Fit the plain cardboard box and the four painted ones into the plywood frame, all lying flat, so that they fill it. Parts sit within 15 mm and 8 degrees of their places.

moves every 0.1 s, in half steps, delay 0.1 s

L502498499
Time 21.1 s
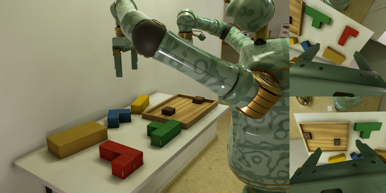C519 R543571565500600500461500408110e603535603 L481556489500600500459500409110e501519422

R502500499 B501500500
B504500499
L500500500 B508501498
B512501497
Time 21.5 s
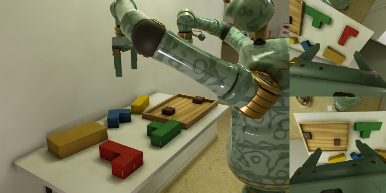C519 R543571565500600500460500408110e602535603 L481556489500600500459500409110e501519422

B515501496
B518502496
R500498500 B521502495
B523502495
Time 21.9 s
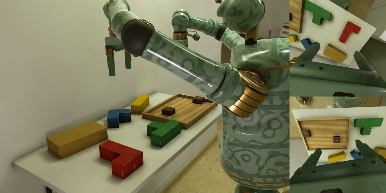C519 R537571568500600500459500409110e598535606 L474556493500600500458500409110e494519425

B523502495
B524502494
B523502494
B522502495
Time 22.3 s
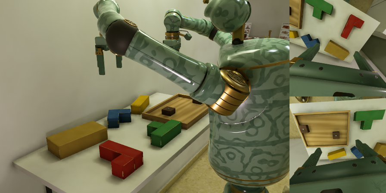C519 R529571573500600500458500409110e590535609 L464556499500600500456500410110e484519431

B520501496
B517501496
B514501496
B511501497
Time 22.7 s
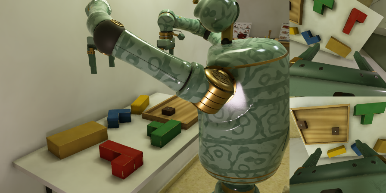C519 R522571577500600500456500410110e584535612 L457556504500600500455500411110e475519435

B507501499
hold
hold
hold
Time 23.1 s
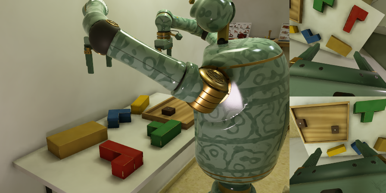C519 R520571578500600500456500410110e581535613 L455556505500600500455500411110e472519437

hold
R500500500
hold
hold
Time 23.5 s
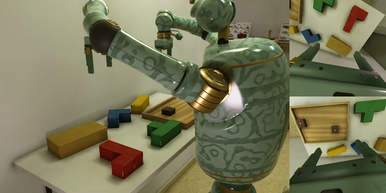C519 R520571578500600500456500410110e581535613 L455556505500600500455500411110e472519437

R486506488498512501460 L489508493501502502490
R465514477495524503460 L471518487503504505500
R447520466492534507460 L455526480504504507500
R437524461491542508460 L446532476503506510500
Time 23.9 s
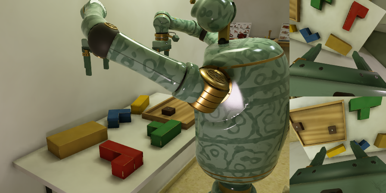C519 R515573575499600497445497416069e578536613 L451559503498600502453500412100e470521435

R432528457492546510460 L440538473503508510500
R429528456493548511476 L434540472504508511500
R427528456493548511500 L429544471506508513500
R426528456494548513500 L428544469507508512500
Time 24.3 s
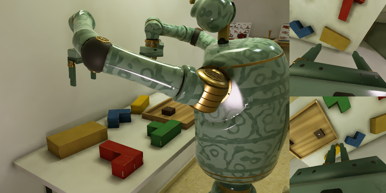C519 R500579565491599493420488441016e565541611 L437567498490599505448499415100e466529430

R428528457495548515500 L428544469507508512500
R429528459497548514500 L430542470507508512500
R429528459497548514500 L430542470507510512500
R426526458498550515500 L429544471507510512500
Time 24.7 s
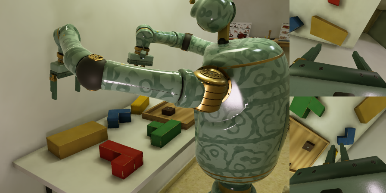C519 R484586556480598495406480474016e552546605 L420577491483598512442499418100e464540424

R427526460500550516500 L429544471507508512500
R428528462502548515500e443524452 L430542470507508512500
R430528461502548515500e440526443 L430542470508508514500
R430526461504548514500 L430544472510508513500
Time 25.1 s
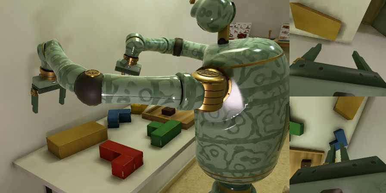C519 R468592547470595505405470510016e539551595 L404587485476595518437499422100e462550421

R431526462504548514500e447502432 L435548474509508511500
R432528464507548515500e449494423 L442556477507508512500
R438536467508548514500e453494418 L458564485507508512500
R447546474508546514500e461496421 L476568491509508511500
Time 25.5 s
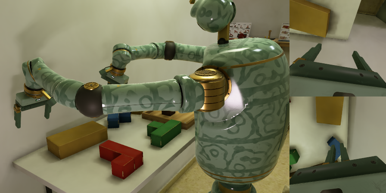C519 R453599539467592520418461542016e526552579 L390599480470592525432498426100e462558420

R466552486507542512500e471502433 L489560497508506509500
R485552495506536510500e479506450 L498548501507506508500
R496542500504524507500e490510471 L502534503
R498528501502512503500 L501522502
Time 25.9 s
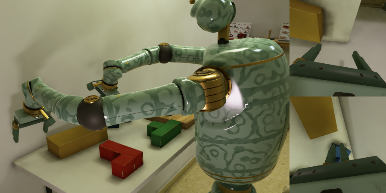C519 R447611535469589534436454562016e519553564 L388612479466589532429498430100e463566417

R501514502 L501510502
R501506502 L503504501
hold
hold
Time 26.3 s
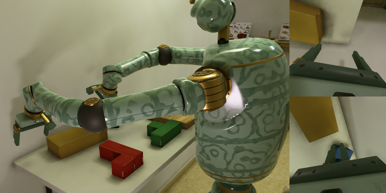C519 R446614536469588536439453564016e519555563 L388614479466588532429498430100e463568416

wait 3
R503498501 L502496499
hold
R502498499
hold
hold
R501514495 L500514500
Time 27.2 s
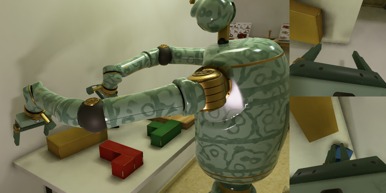C519 R446614536469588536439453564016e519554563 L388614479466588532429498430100e463567416

R501530490500498500500 L498528501
R500542488 L498540501
R499546491e496516486 L500542500501500502500
R500544493 L501540502
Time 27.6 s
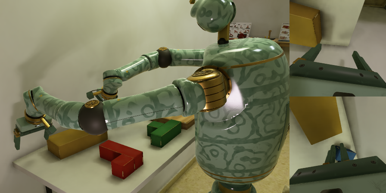C519 R446620534469588535438453563016e518558561 L388619479466588532429498430100e464570417

R499538494 L504534502
R496530493 L510524508
R491518489500498500500 L514512512
R490506487 L514502512
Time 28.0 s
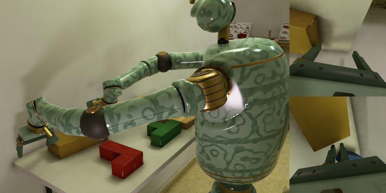C519 R446629533469588535438453563016e518562558 L388627480465588532429498430100e464574418

R491500489 L511498507
L508498505
hold
hold
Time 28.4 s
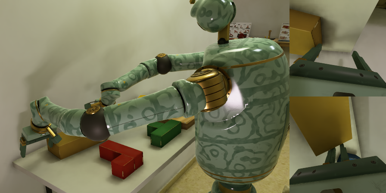C519 R444630531469588535438453563015e517563555 L390628481465588532429497429098e464574417

R498482497 L507484508
R497464495 L508464509
R501440497 L509438511
R507420503 L515422517
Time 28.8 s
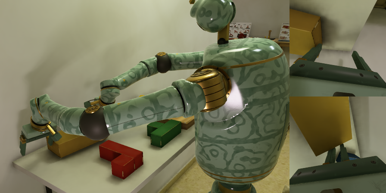C519 R444627531469588535437453562016e517561555 L390624481465588531430497429098e464573416

R520416521498498501500 L533416527502498499500
R534422540498494501500 L554422540502494499500
R548440557500492500500 L571442555502494499500
R559462567500492500500 L581462565502494499500
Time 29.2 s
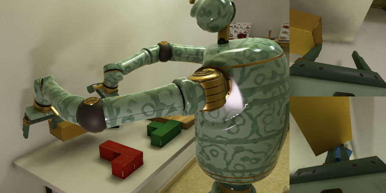C519 R448610536468588534436453561016e520549565 L396608485463588530432497427098e463565415

R564482571500494500500 L585480570502494499500e494480518
R565492573499494498500 L587492571501494497500
R567498572497494499500e562502584 L590496572501494497500
R569498573497494499500 L592496571502494499500
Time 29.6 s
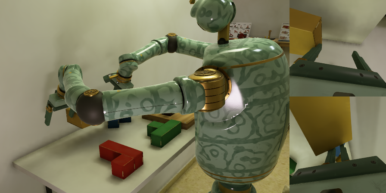C519 R462605552466588533432452556016e532543585 L413603498461588528436496423098e463562417

R568496574500492500500 L592498571503494498500
R565498573500492500500 L592498571503494498500
R564498571499492498500 L589496570502494499500
R568498571499494498500 L588496573502496499500
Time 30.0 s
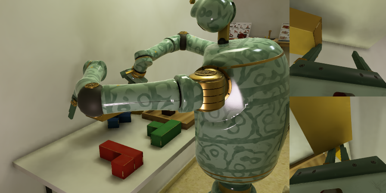C519 R476605569463588530429452552016e549544602 L431603512460588526442497419098e461559427

R568496571500494500500 L589496575502496499500
R567496572500492500500 L592498571502494499500
R566498570499492498500 L592496571502494499500
R566500570497492499500 L592496571502494499500
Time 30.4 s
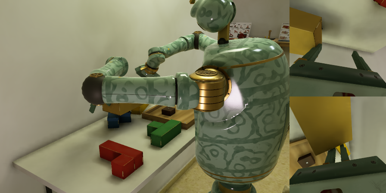C519 R491605586462588528426453548016e570545613 L449603527458588523446497416098e462556443

R566500570498492501500 L592496571502494499500
R565498568500492500500 L592496571502494499500
R566498567500492500500 L593498570503492498500
R565500566500492500500 L591500569503494498500
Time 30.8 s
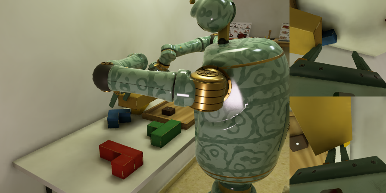C519 R506605603460588526423453543016e594550617 L467603541457588520451496413097e468551462

R558502561500492500500 L581500565502496499500
R551504549500494500500 L572502557502496499500
R535510530499496498500 L553510541
R520512514 L532512525
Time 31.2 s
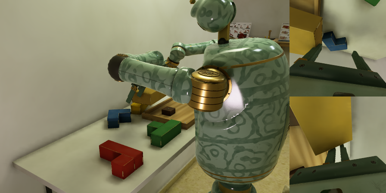C519 R519606618459588524421453539016e614555615 L484604554456588518456496410097e478549479

R507508500 L516508516
hold
hold
hold
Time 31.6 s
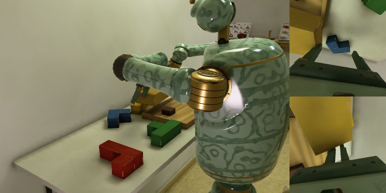C519 R522608621460588524421453539016e617556614 L487606557456588518456496410097e480550482

L508498505
B500499499
B500498496
R498498492498498501500 B500496494
B499494492
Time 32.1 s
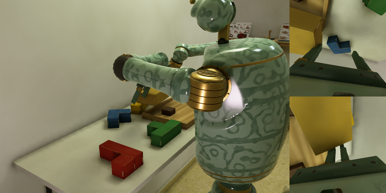C519 R523608622460588524421453540016e618556615 L488606558456588518455497411097e480550483

B499493489
B499493487
B498492486
B498490486
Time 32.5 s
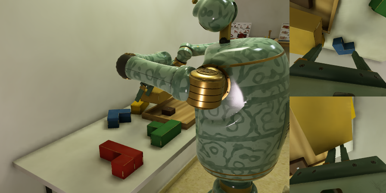C519 R530608627460588525423453543016e624556616 L493606564457588520452496412097e482550489

B499490485
L509496506502500499500 B499490484
B498490484
B498491486
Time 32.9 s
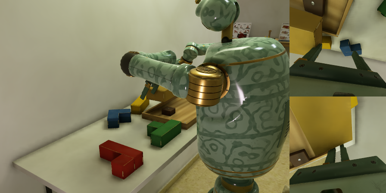C519 R540608633462588527425453546016e633556617 L499606572458588522448496414097e486550497

B499492487
B499493488
B499494491
L507498502 B499495493
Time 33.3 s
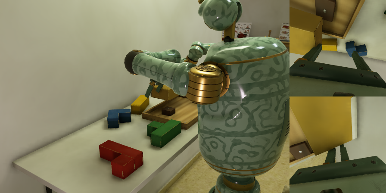C519 R548608637463588529427453549016e641556618 L505606578459588523445496416097e489550504

B500497495
hold
B500498497
B499496494
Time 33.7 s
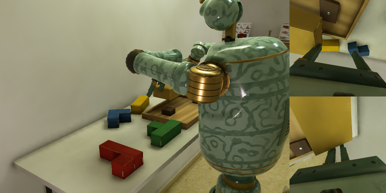C519 R550608638463588529427453550016e644556618 L507606579459588524444497417097e490550506

B499494490
B499492488
B499493490
B499496494
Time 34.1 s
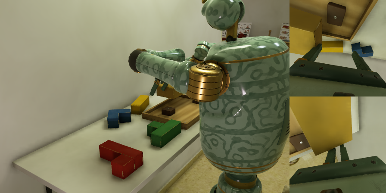C519 R557608642464588530429453552016e649556619 L512606584460588525442496419097e492550511

hold
hold
hold
hold
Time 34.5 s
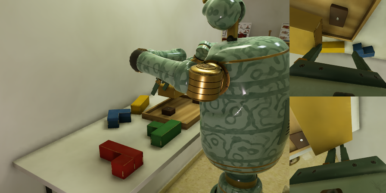C519 R559608642464588531429453553016e651556619 L513606585460588525441497419097e493550513

hold
hold
R491516489500492500500 L513518494503496497500
R487532488502488499500 L518538484505490496500
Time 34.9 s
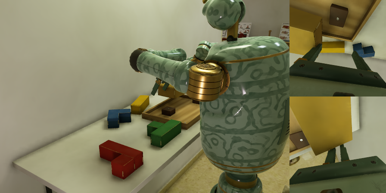C519 R558608642464588530429453552016e651556619 L513607585460588525441497419097e493550513

R489530488 L515534490
R494522490500496500500 L508522501
R496524490 L507524502
R495530491 L507530505
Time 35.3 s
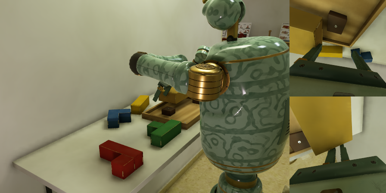C519 R557615642464588530426453548016e650557619 L515614582460588525445498417097e493553513

R495534491 L507534505
R496534490 L507534505
R496528490 L508528503
R496522490 L508520503
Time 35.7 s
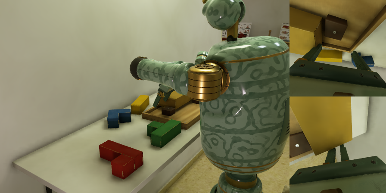C519 R557623642464588530426453549016e649558620 L514622582460588524445498417097e493558513

R495516491 L508514503503500500500
R495510491 L507510505
R496504490 L507504505
R496500490
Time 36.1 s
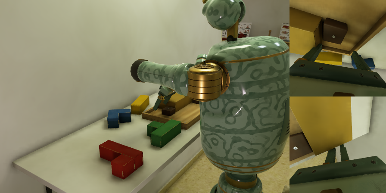C519 R557626642464588530426453549016e648559620 L515625582460588525445498416097e494561513

hold
hold
R498498494 L503498500
R502500499 L502498496
R505500506 L496498490
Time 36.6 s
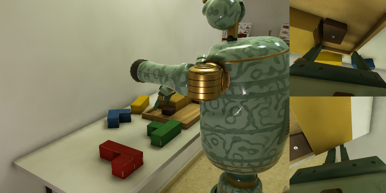C519 R557626642463588529426453548016e648559620 L515625582460588525445499416099e493561513

R509494511 L492492488
R508470509 L492472491
R504444502500502500500 L496446495499500498500
R498430489499510498500 L499418496496500495500
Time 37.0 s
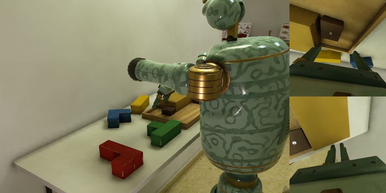C519 R559622644463588529426453548016e650559619 L513621580460588525445499417100e491559511

R490432474496520495540 L492404488494500490500
R476450439493532492540 L465422464492500488500
R461472404489540491540e414468533 L437450438491500487500
R451486386489544491523 L419478422491498484500e432502416
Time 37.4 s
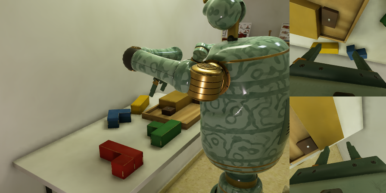C519 R555610634472591531435458563066e646556621 L509604575466592522444499417100e487547506

R450494382489544491500 L412498418490498485500
R452500382488544492500 L412506415490500485500
R454500381488544495500 L413506414490500485500
R451500381486544496500 L413506414490500485500
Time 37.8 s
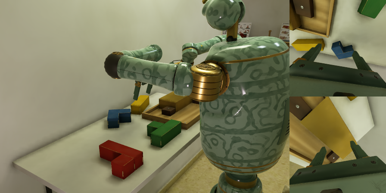C519 R545609608488595530458468585078e619549627 L489603557477596516444500417100e472549486

R450500379486544496500 L413508414490500485500
R450500379486542499500 L412506415490498485500
R450500379486542499500 L412504415491498487500e486520417
R451500381486542502500 L415504415491500487500
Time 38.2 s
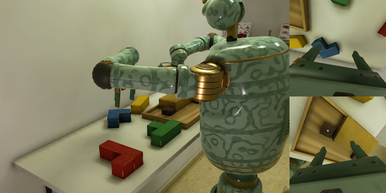C519 R534609582499597522488478597078e589549623 L470604539488599509445501417100e465552465

R448502380486544502500 L416506417490500485500
R447502379487544503500 L424504423489500488500
R447500379487542506500 L435504435492500491500
R448500380485542508500 L453502453495500494500
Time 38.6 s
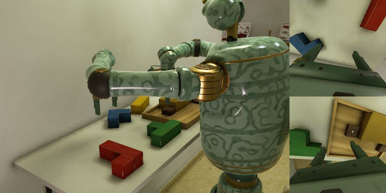C519 R522609555504599512521487597078e565555610 L452605521498600502444501417100e464555450

R447502382485542508500 L471500470
R450510392488540508500 L484498485
R456518408491534508500
R470526441492522507500
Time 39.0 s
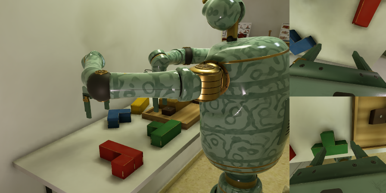C519 R512610530502600502550497586078e550562593 L446605515500600501444501417100e465556446

R485528474494512505500
R496520493
R500508500500502503500
R500502500
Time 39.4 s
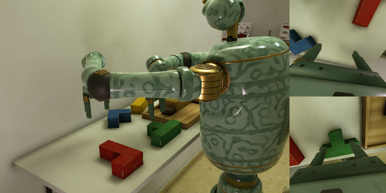C519 R509615524500600499558501582078e547568586 L446605516500600501444500417100e465555446

hold
hold
R501500502
hold
hold
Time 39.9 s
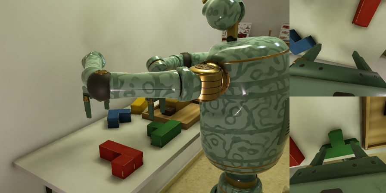C519 R509615524500600499558501581078e547568587 L446605516500600501444501417100e465555446

R500522497500498500500
R499544496502498499500
R500554497e503540492
R500554497500500500489
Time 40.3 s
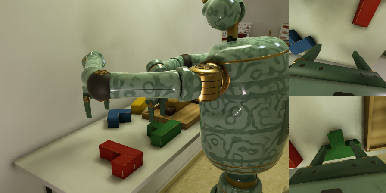C519 R509620524500600500557500582078e547571586 L446605516500600501444500417100e464555446

R502542499
R502528499
R500514500
R500504500
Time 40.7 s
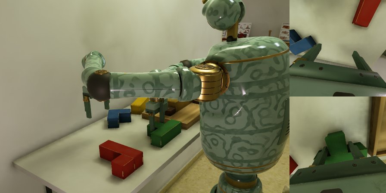C519 R509630523500600500557500582067e548578585 L446605516500600501444500417100e464555446

hold
R503500500500500500482
hold
R500498500
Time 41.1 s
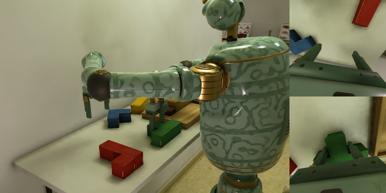C519 R509630523500600500557500582054e548578585 L446605516500600501444501417100e464555446

R500498500
R502498499501498502494
hold
R500500500500500500500
R500500500
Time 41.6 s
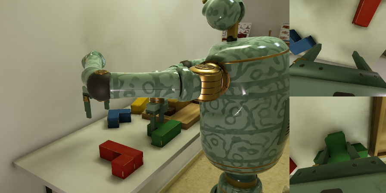C519 R509630523500600500557500582053e548578585 L446605516500600501444501417100e464555446

hold
R502496499
R502482499
R501466502
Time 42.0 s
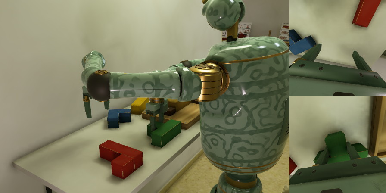C519 R509630523500600500557500582053e548578585 L446605516500600501444501417100e464555446

R503442503
R508424509
R524416530
R541418552
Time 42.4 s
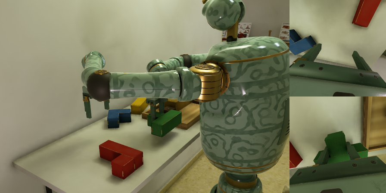C519 R510616525499600500557500582053e547570587 L446605516500600501444501417100e464555446

R556440576499502498500
R568466592e566488581
R573486598
R573498598
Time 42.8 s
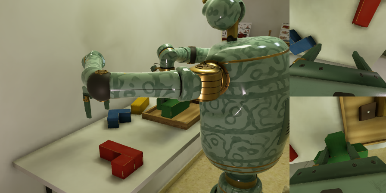C519 R522605543499600499557501582053e558563602 L446605516500600501444501417100e465555446

R573500598502502496500 L502500499
R573500598
R573500598502502499500
R574500600
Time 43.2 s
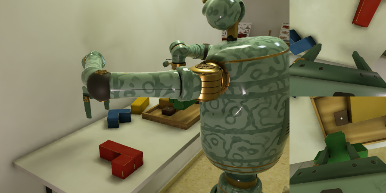C519 R538605565500600500558500581053e580562619 L446605516500600501444501417100e465555446

R574500600
R573500598
R570500595500502497500
R569502594
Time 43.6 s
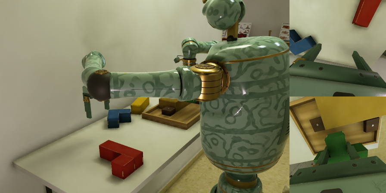C519 R553605587499600500559500581053e609560627 L446605516500600501444501417100e465555446

R561504582
R550506566
R534510545
R520512525
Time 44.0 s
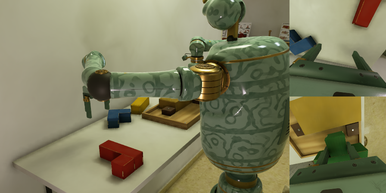C519 R565606603500600500559500581053e633558625 L446605516500600501444501417100e465555446

R508510512
R503506503
hold
hold
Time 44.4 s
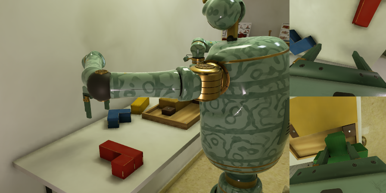C519 R567608606500600500559499581053e637559624 L446605516500600501444501417100e465555446

hold
R496508501
R491516505500498503500
R493518504
R497518500
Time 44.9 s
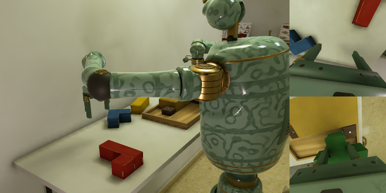C519 R566610606500600500559500581053e636560625 L446605516500600501444500417100e465555446

R502524499
R502530499
R500532500
R500532500
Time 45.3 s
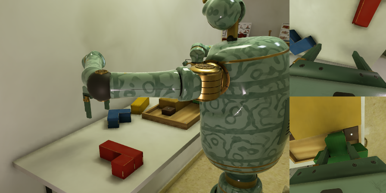C519 R565616606499600500559500581053e636561624 L446605516500600501444501417100e465555446

R502532499
R502530499
R503520500
R503512503
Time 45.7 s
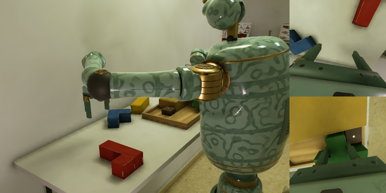C519 R565623606499600500559500581053e636564624 L446605516500600501444500417100e465555446

R501510502
R503514500
R502512499
R500510500
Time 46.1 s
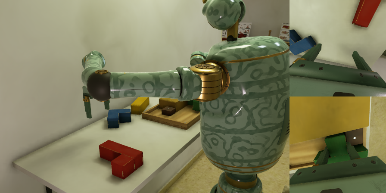C519 R566626606499600500559500581053e637565624 L446605516500600501444501417100e465555446

hold
hold
R502498499500500500500
hold
R502500499500500500514
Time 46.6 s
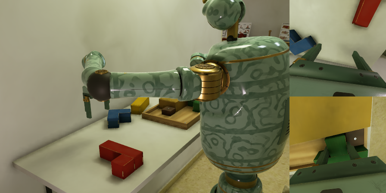C519 R566628607499600500559500581053e637565624 L446605516500600501444500417100e465555446

hold
hold
R500498500
R500496500 L503500503500502500500
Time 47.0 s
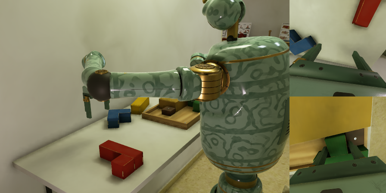C519 R566628606499600500559500581067e637565624 L446605516500600501444500417100e465555446

R500478500 L504502520500512500500
R502458499 L510504542500524500500
R502438499 L516506563500538500500
R500426500 L519508579500550500478
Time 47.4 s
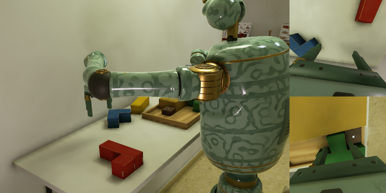C519 R566621606499600500559500581067e637564624 L448606522500600500434500425100e464556450

R500426500499500498500 L521508588500554500500
R502436499 L524508591500554500500
R503458497 L524510591500556500500
R503480497 L523512589501556502500
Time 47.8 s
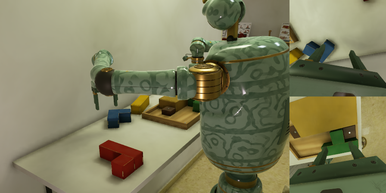C519 R566606606499600500559500581067e636559625 L452608542501600499409501458078e466559469

R502492499 L519522574501548502500
L513528555501540502500
L507528529501526502500
R502500499 L502522509503512500500
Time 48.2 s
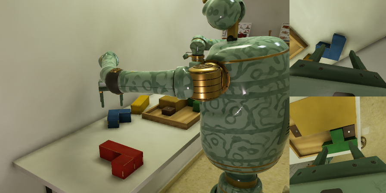C519 R566605606500600500559500581067e636558625 L456613556501600499400501491078e472563486

L501514502
L500506500
hold
hold
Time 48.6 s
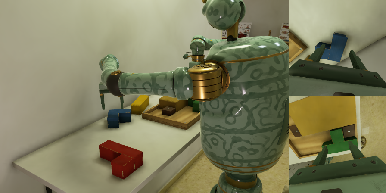C519 R566605606500600500559500581067e636558625 L456616557501600500400501494078e473566487

hold
L500518500498500501500
L498540501498502501500
L498550501
L498546501501500502489
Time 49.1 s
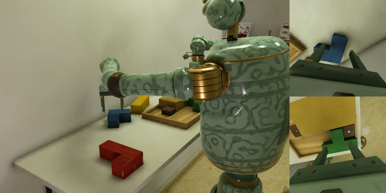C519 R566605606500600500559500581067e636559625 L456621557500600499400500495078e473568488

L503536500
L502524499
hold
L500502500
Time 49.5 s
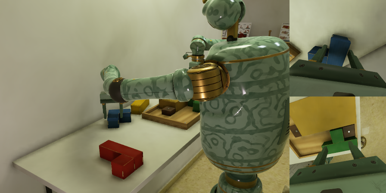C519 R566605606500600500559500581067e636559625 L456629557500600500400500495067e474573488

hold
L502500499500500500482
hold
hold
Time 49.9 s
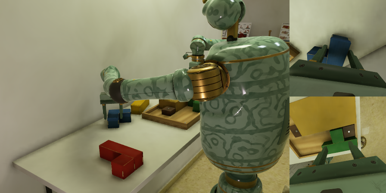C519 R566605606500600500559500581067e636558625 L456629557500600500400500495054e474573488

hold
L500498500500500500494
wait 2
L502482499
L502462499
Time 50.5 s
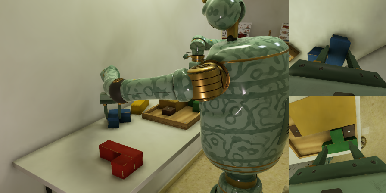C519 R566605606500600500559500581067e636559625 L456629558500600500400500495053e474573488

L504440502
L511426504500494500500
L531420508500480500500
L556426512500466500500
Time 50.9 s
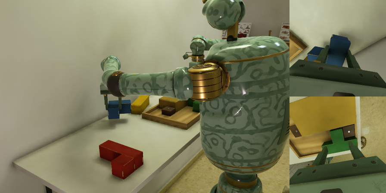C519 R566605606500600500559500581067e636558625 L458615558499600500400499491053e473567487

L585442518500458500500
L610462523499452498500
L622482526500450497500
L626494528502450499500
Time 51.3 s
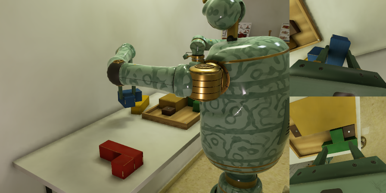C519 R566605606500600500559500581067e636559625 L478604562499600500409499459053e474557490

L624500526502452499500
L622502526500452497500
L609504524500458497500
L588506518500466500500
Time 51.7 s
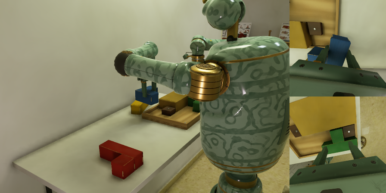C519 R566605606500600500559500581067e636559625 L504605568500600500430499429053e480550499

L559508512500478500500
L532510506502490499500
L515510502e502514506
hold
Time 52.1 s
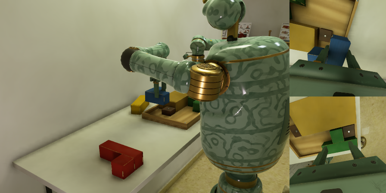C519 R566605606500600500559500581067e636558625 L515607570500600500441500419053e485548505

L500500500
hold
hold
L499508498
L499518498
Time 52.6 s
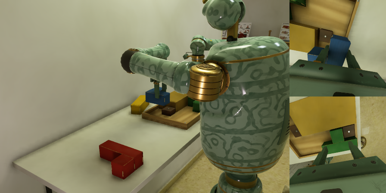C519 R566605606500600500559500581067e636559625 L515607571500600500441500420053e485549505

L500528500
L500534500
L502538499
L502540499
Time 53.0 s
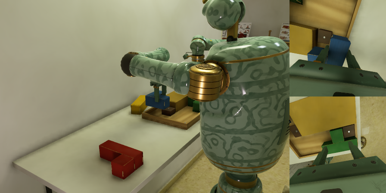C519 R566605606500600500559500581067e636559625 L515613571500600500441500420053e485553505

L500540497
L499536498
L499524498
L500512500501500502500
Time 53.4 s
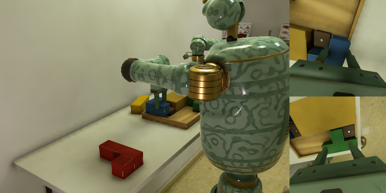C519 R566605606500600500559500581067e636559625 L515622570500600500441500420053e485559506

L502510499
L502514499
L500512500
L500508500
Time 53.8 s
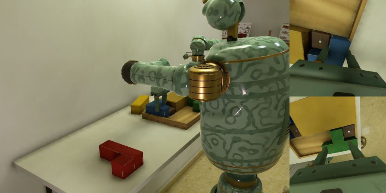C519 R566605606500600500559500581067e636559625 L515625570500600500441500420053e485561506

hold
L500502497
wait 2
L500498500
hold
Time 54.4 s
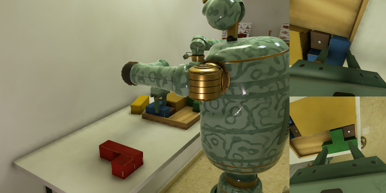C519 R566605606500600500559500581067e636559625 L515627571500600500441500420053e485561505

hold
hold
L502500499500500500514
hold
hold
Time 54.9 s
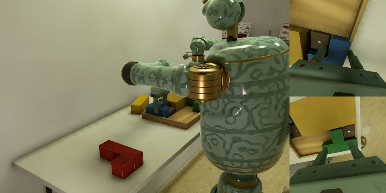C519 R566605606500600500559500581067e636559625 L515627571500600500441500420067e485561506

hold
R494500500502496499500 L500488500
R479500497502488499500 L500464500
R463500495500476500500 L499438498
R449502494499464498500 L499414496
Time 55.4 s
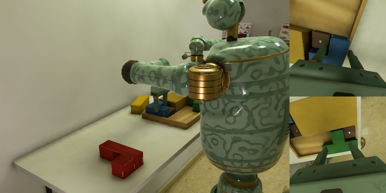C519 R564605606500600501555499583067e634559625 L515623571500600500441500420067e485559506

R438504493500458500511 L493410483
R428504491500454500500 L477428456
R425502491500452500500 L464456428499500498500
R424502492501452502500 L455482412
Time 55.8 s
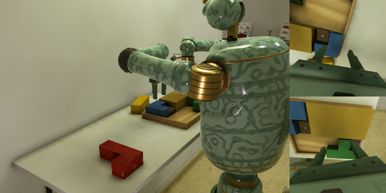C519 R551606605501600500527500596078e619559627 L513606566499600501441500420067e482547501

R424504492501452502500 L451498405e449502412
R427504492500452500500 L451506402
R427504492500452500500 L452506406
R425502494500450503500 L455504409
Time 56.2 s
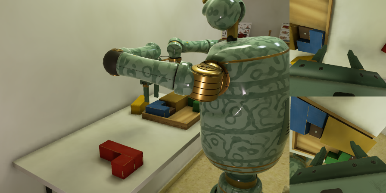C519 R534607603501600500490500599078e602557627 L502604546500600501440501420067e471546481

R427502492500450503500 L461504420
R427504492500452500500 L471504440
R427504492500452500500 L481504463
R425502494500452503500 L493504483
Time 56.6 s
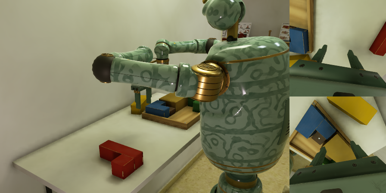C519 R517608601501600500454501589078e587555622 L494604530500600501440501420067e466546463

R425502494500452503500
R425504494501450502500
R427504492501450502500
R428506491500452500500
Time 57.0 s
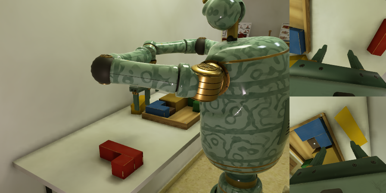C519 R501609600501600500424501565078e572553614 L493605528500600500440500420067e465546461

R435510493501456502500
R451520495500464503500
R470526499500474503500
R487524501501486502500
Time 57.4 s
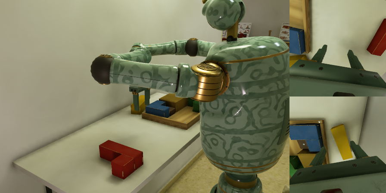C519 R487612598501600500407501537078e559554604 L493605527500600500440500420067e465546461

R497518500500494500500
R500510500
hold
R500500500
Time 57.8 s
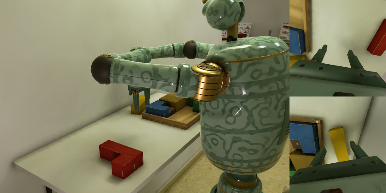C519 R485616598501600500405501530078e557556602 L493605528500600500440500420067e465546461

hold
hold
R499518496501498502500
R495540491
R495552491
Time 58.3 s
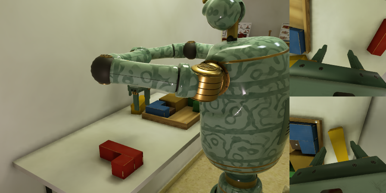C519 R485618598500600500404500529078e557557602 L493605527500600500440500420067e465546461

R498550494498498501489 L500498500
R500540497
R502526499501500502500
R502512499
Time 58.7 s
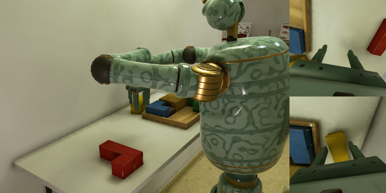C519 R484629596500600500404500528067e556563601 L493605528500600500440500420067e465546461

R500502500
hold
R500500500500500500482
hold
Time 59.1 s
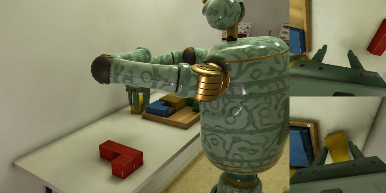C519 R484631596500600500404500529067e556564601 L493605528500600500440500420067e465546461

R502498499
hold
hold
R500498500500500500494
hold
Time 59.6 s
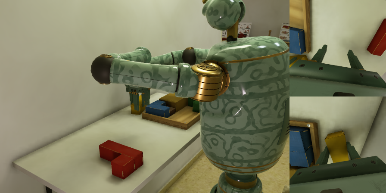C519 R484631596500600500404500529053e556564601 L493605528500600500440500420067e465546461

hold
R502484499
R503464500
R506442498
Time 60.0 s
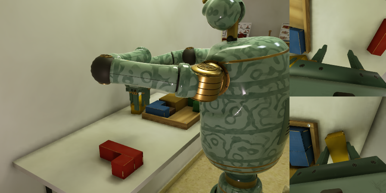C519 R484629596500600500404500529053e556563601 L493605528500600500440500420067e465546461

R513424494500502500500
R534414484500508500500
R561418473499516498500e550460544
R587440463499518498500
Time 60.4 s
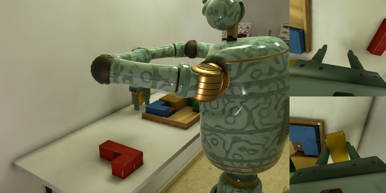C519 R487614595499600501405499531053e560554605 L492605528500600500440500420067e465546461

R605468456499518498500
R612486452497520497500
R614496451497520497500
R614502451499518498500
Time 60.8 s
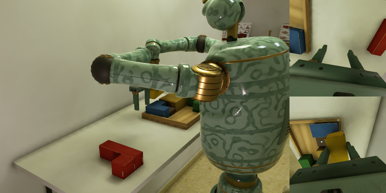C519 R508605586499600501410498544053e575551617 L493605528500600500440500420067e465546461

R611504453499518498500
R596506458497516497500
R577508467497512497500e536520514
R552512478500508497500
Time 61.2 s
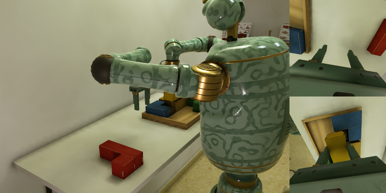C519 R531605577499600500417499556053e588553623 L493605528500600500440500420067e465546461

R531514486
R513510494499502498500
R503504497
hold
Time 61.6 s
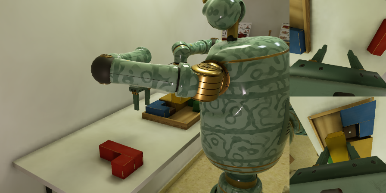C519 R539608573500600500419500559053e592556624 L493605528500600500440500420067e466546461

hold
hold
R500500500
hold
R500502500
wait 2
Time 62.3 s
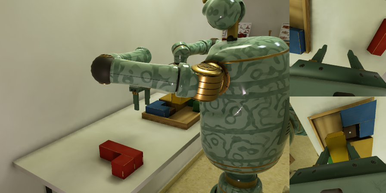C519 R539608573500600500419500559053e592556624 L493605528500600500440500420067e466546461

hold
R501506502500498500500
R504512505502496499500
R504516505
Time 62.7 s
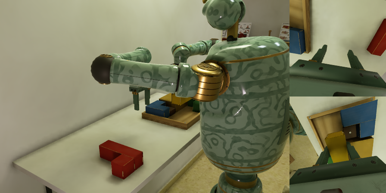C519 R539610574500600500419500558053e592557624 L493605528500600500440500420067e466546461

R503518500
R502524499
R500530500
R500532500
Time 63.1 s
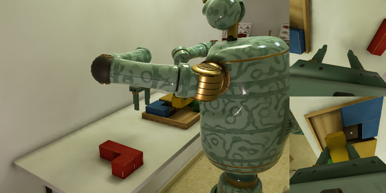C519 R539615574500600500418500558053e592559624 L493605528500600500440500420067e466546461

R502532499
R502534499
R501530502
R503520503
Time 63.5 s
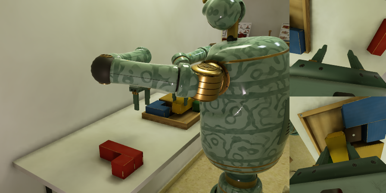C519 R539622574500600500418500558053e592563624 L493605528500600500440500420067e466546461

R504512505
R503510503
R503512500
R502514499
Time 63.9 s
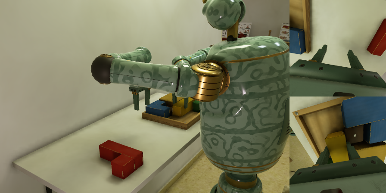C519 R540625575500600500418500558053e593565624 L493605528500600500440500420067e466546461

R500510500
R500504500
hold
hold
R502500499500500500514
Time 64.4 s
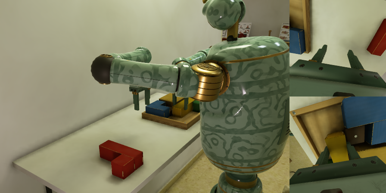C519 R540627575500600500419500558053e593566624 L493605528500600500440500420067e466546461

hold
hold
R500500500
R500486500 L494500487500508500500
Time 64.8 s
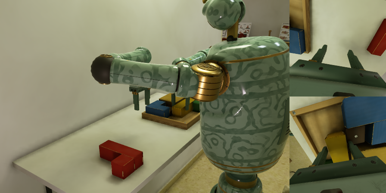C519 R540627575500600500419500558067e593566624 L493605528500600500440500420067e465546461

R502460499 L481502466500522500500e494520460
R502432499 L470504441499538498500
R502410499 L460506421499552498500
R513410515 L458506407500560500511
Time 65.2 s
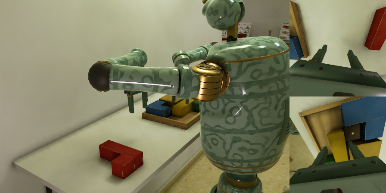C519 R540617575500600500419500558067e593562624 L487606518500600500425500434067e465550452

R531428539 L463506400500562500500
R548456561 L468506397500562500500
R560484575499500498500 L474506395497564500500
R564500579 L481506394497564500500
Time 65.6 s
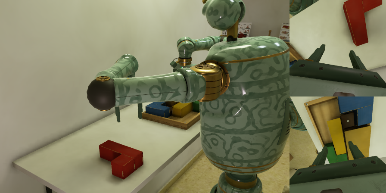C519 R548603585500600500418500558067e604553627 L479607496500600501403500476078e468556428

R565506584500500500500 L484506394500562500500
R566506581500500500500 L487506391500562500500
R560506575 L494506391497564500500
R550506563 L498512398497560500500
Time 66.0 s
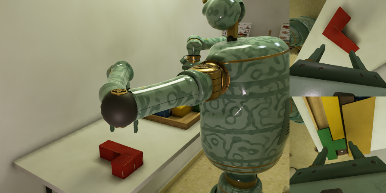C519 R561604603499600499418500558067e629553626 L476609473500600501403500524078e481558404

R535504546 L499520411500554500500
R522502528 L499526435500540500500
L501528467497524500500
L499522490497512500500
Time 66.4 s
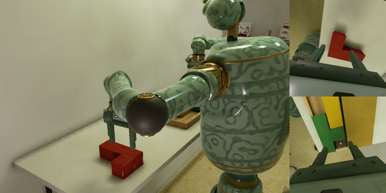C519 R568605611500600500418500558067e640555623 L476613456500600500418500557078e498556388

L499512498
R500500500
L502500499
hold
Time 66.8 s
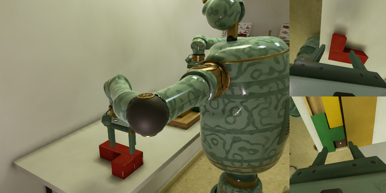C519 R568605612500600500418500558067e640555623 L476616456500600499420501559078e498556388

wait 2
L503518500
L503538503501500502500
L503546503
L503544500503500500489
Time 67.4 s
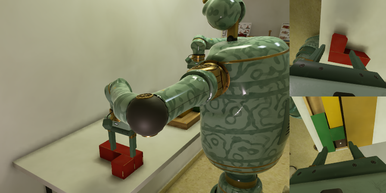C519 R568605612500600500418500558067e640555623 L476620456500600500420500559078e498557388

L503534500
L500522500
L500512500
hold
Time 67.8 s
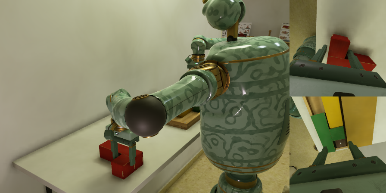C519 R568605612500600500418500558067e640555623 L476628457500600501420500559067e497557389

hold
L500498500498500501483
hold
L500500500500500500500
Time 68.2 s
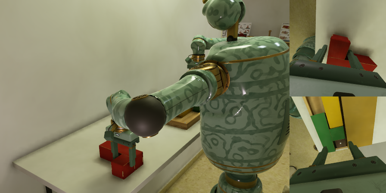C519 R568605612500600500418500558067e640555623 L476629457500600500420499559054e497557389

L502500499502500499493
hold
hold
hold
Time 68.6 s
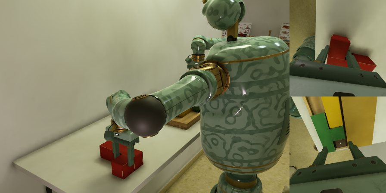C519 R568605612500600500418500558067e640555623 L476629457500600501420500559053e497557389

hold
hold
L500500500
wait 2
L500484500
L500462500
L501442504500502500500
L502426514500508500500
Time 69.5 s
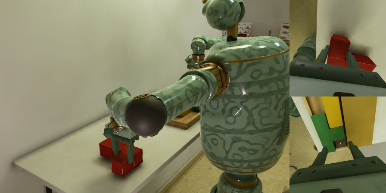C519 R568605612500600500418500558067e640555623 L476625457500600501420500559053e497557388

L506422540500520500500
L510426569499534498500
L516450597499544498500
L521474618500546500500e402506610
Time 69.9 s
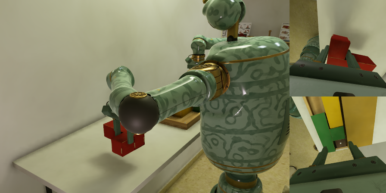C519 R568605612500600500418500558067e640555623 L478608465500600500430500571053e491557394

L526490626500548500500e408500626
L533496625502548499500
L542500623503548500500
L547500621503548500500
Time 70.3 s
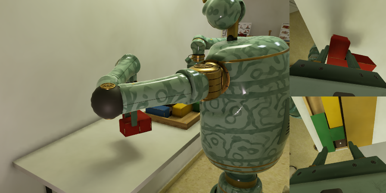C519 R568605612500600500418500558067e640554623 L483605491500600499459501591053e471558421

L552500620503546500500
L559500616503546500500
L565500613502548499500
L569500609502548499500
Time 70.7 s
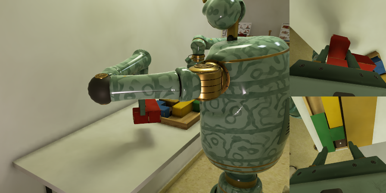C519 R568605612500600500418500558067e640554623 L494605517500600499494501600053e464559452

L577500606503548500500e526516629
L581500602503548500500e539518626
L586500595502546499500e549516619
L589500587502544499500
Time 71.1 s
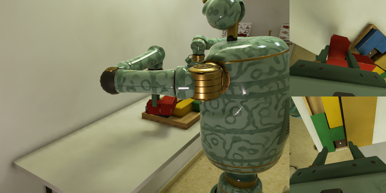C519 R568605612500600500418500558067e640554623 L510605540499600499530501595053e470561482

L582504572504540499500
L567506555504532499500
L547510538502518499500
L525512523
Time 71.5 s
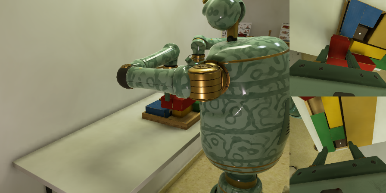C519 R568605612500600500418500558067e640555623 L527606556500600499557501582053e482563502

L511512509
L504506502
L502502499
hold
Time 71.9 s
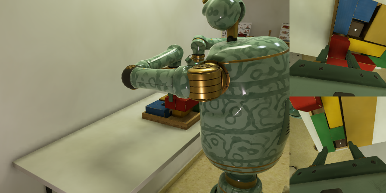C519 R568605612500600500418500558067e640555623 L531608559500600499559501581053e485565505

hold
hold
L502502496502502499500
L503508495
L503520497
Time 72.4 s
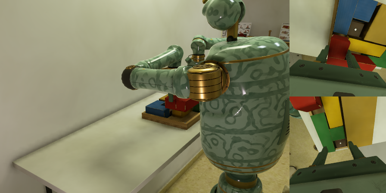C519 R568605612500600500418500558067e640555623 L531609559500600500559500581053e485566505

L502532499e506534498
L502536499
L502536499
L500536500501502502500
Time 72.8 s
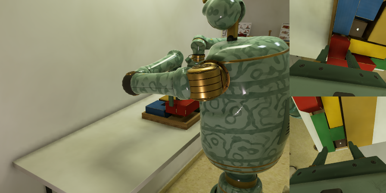C519 R568605612500600500418500558067e640554623 L531615559501600500559500581053e486572504

L500532500
L500522497
L499512496
L499510496
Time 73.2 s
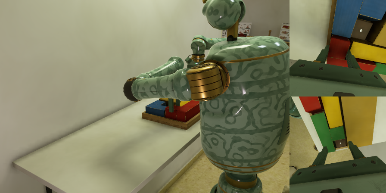C519 R568605612500600500418500558067e640554623 L531622559500600500560500580053e486577503

L500514497
L502514499
L502508499
L500504500
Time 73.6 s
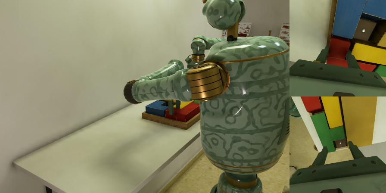C519 R568605612500600500418500558067e640554623 L531625558500600500560500580053e486580502

hold
hold
L499500498500500500510
L500500497500500500505
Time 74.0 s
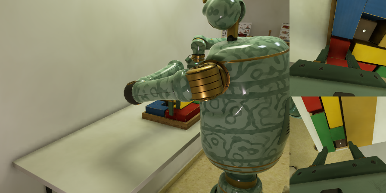C519 R568605612500600500418500558067e640554623 L531625558500600501560500580053e487580502

L502500499
hold
L500494500
L500472500
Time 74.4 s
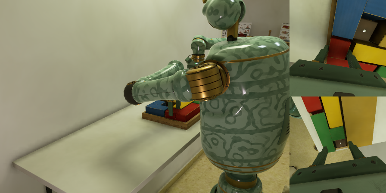C519 R568605612500600500418500558067e640554623 L531626558500600500560500580058e487580502

L500444500
L497420497e489440509
L494408490499500498520e486430502
L475418469e470434478
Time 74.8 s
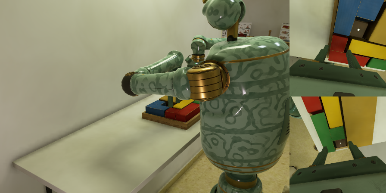C519 R568605612500600500418500558067e640555623 L531612558500600501560499580058e485571503

L454438445e455448449
L442464428e448472429
L434480419e449488414
L435488416e454494408
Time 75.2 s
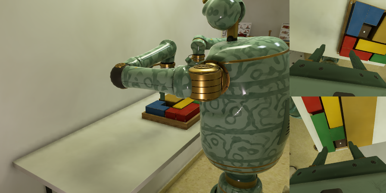C519 R568605612500600500418500558067e640555623 L520600545500600501560499580078e476561493

L435490416e461494404
L437490422e468496406
L442490428e477498411
L455494443
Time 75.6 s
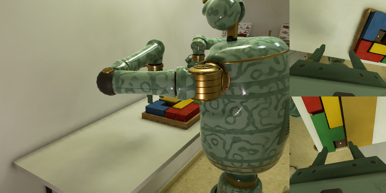C519 R568605612500600500418500558067e640555623 L506598528500600501560499580078e467560472

L471496461
L486498481
hold
hold
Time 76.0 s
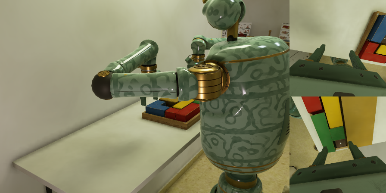C519 R568605612500600500418500558067e640555623 L501597521500600501560499580078e465560461

hold
hold
hold
hold
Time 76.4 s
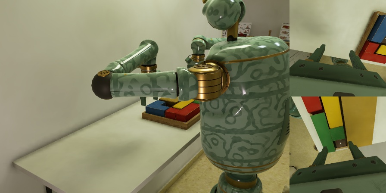C519 R568605612500600500418500558067e640555623 L501597521500600500560500580078e465559461

hold
hold
hold
hold
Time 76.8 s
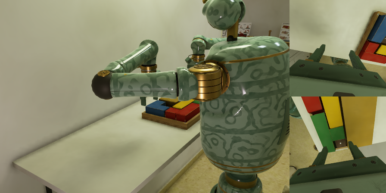C519 R568605612500600500418500558067e640555623 L501597521500600500560500580078e465559461

done
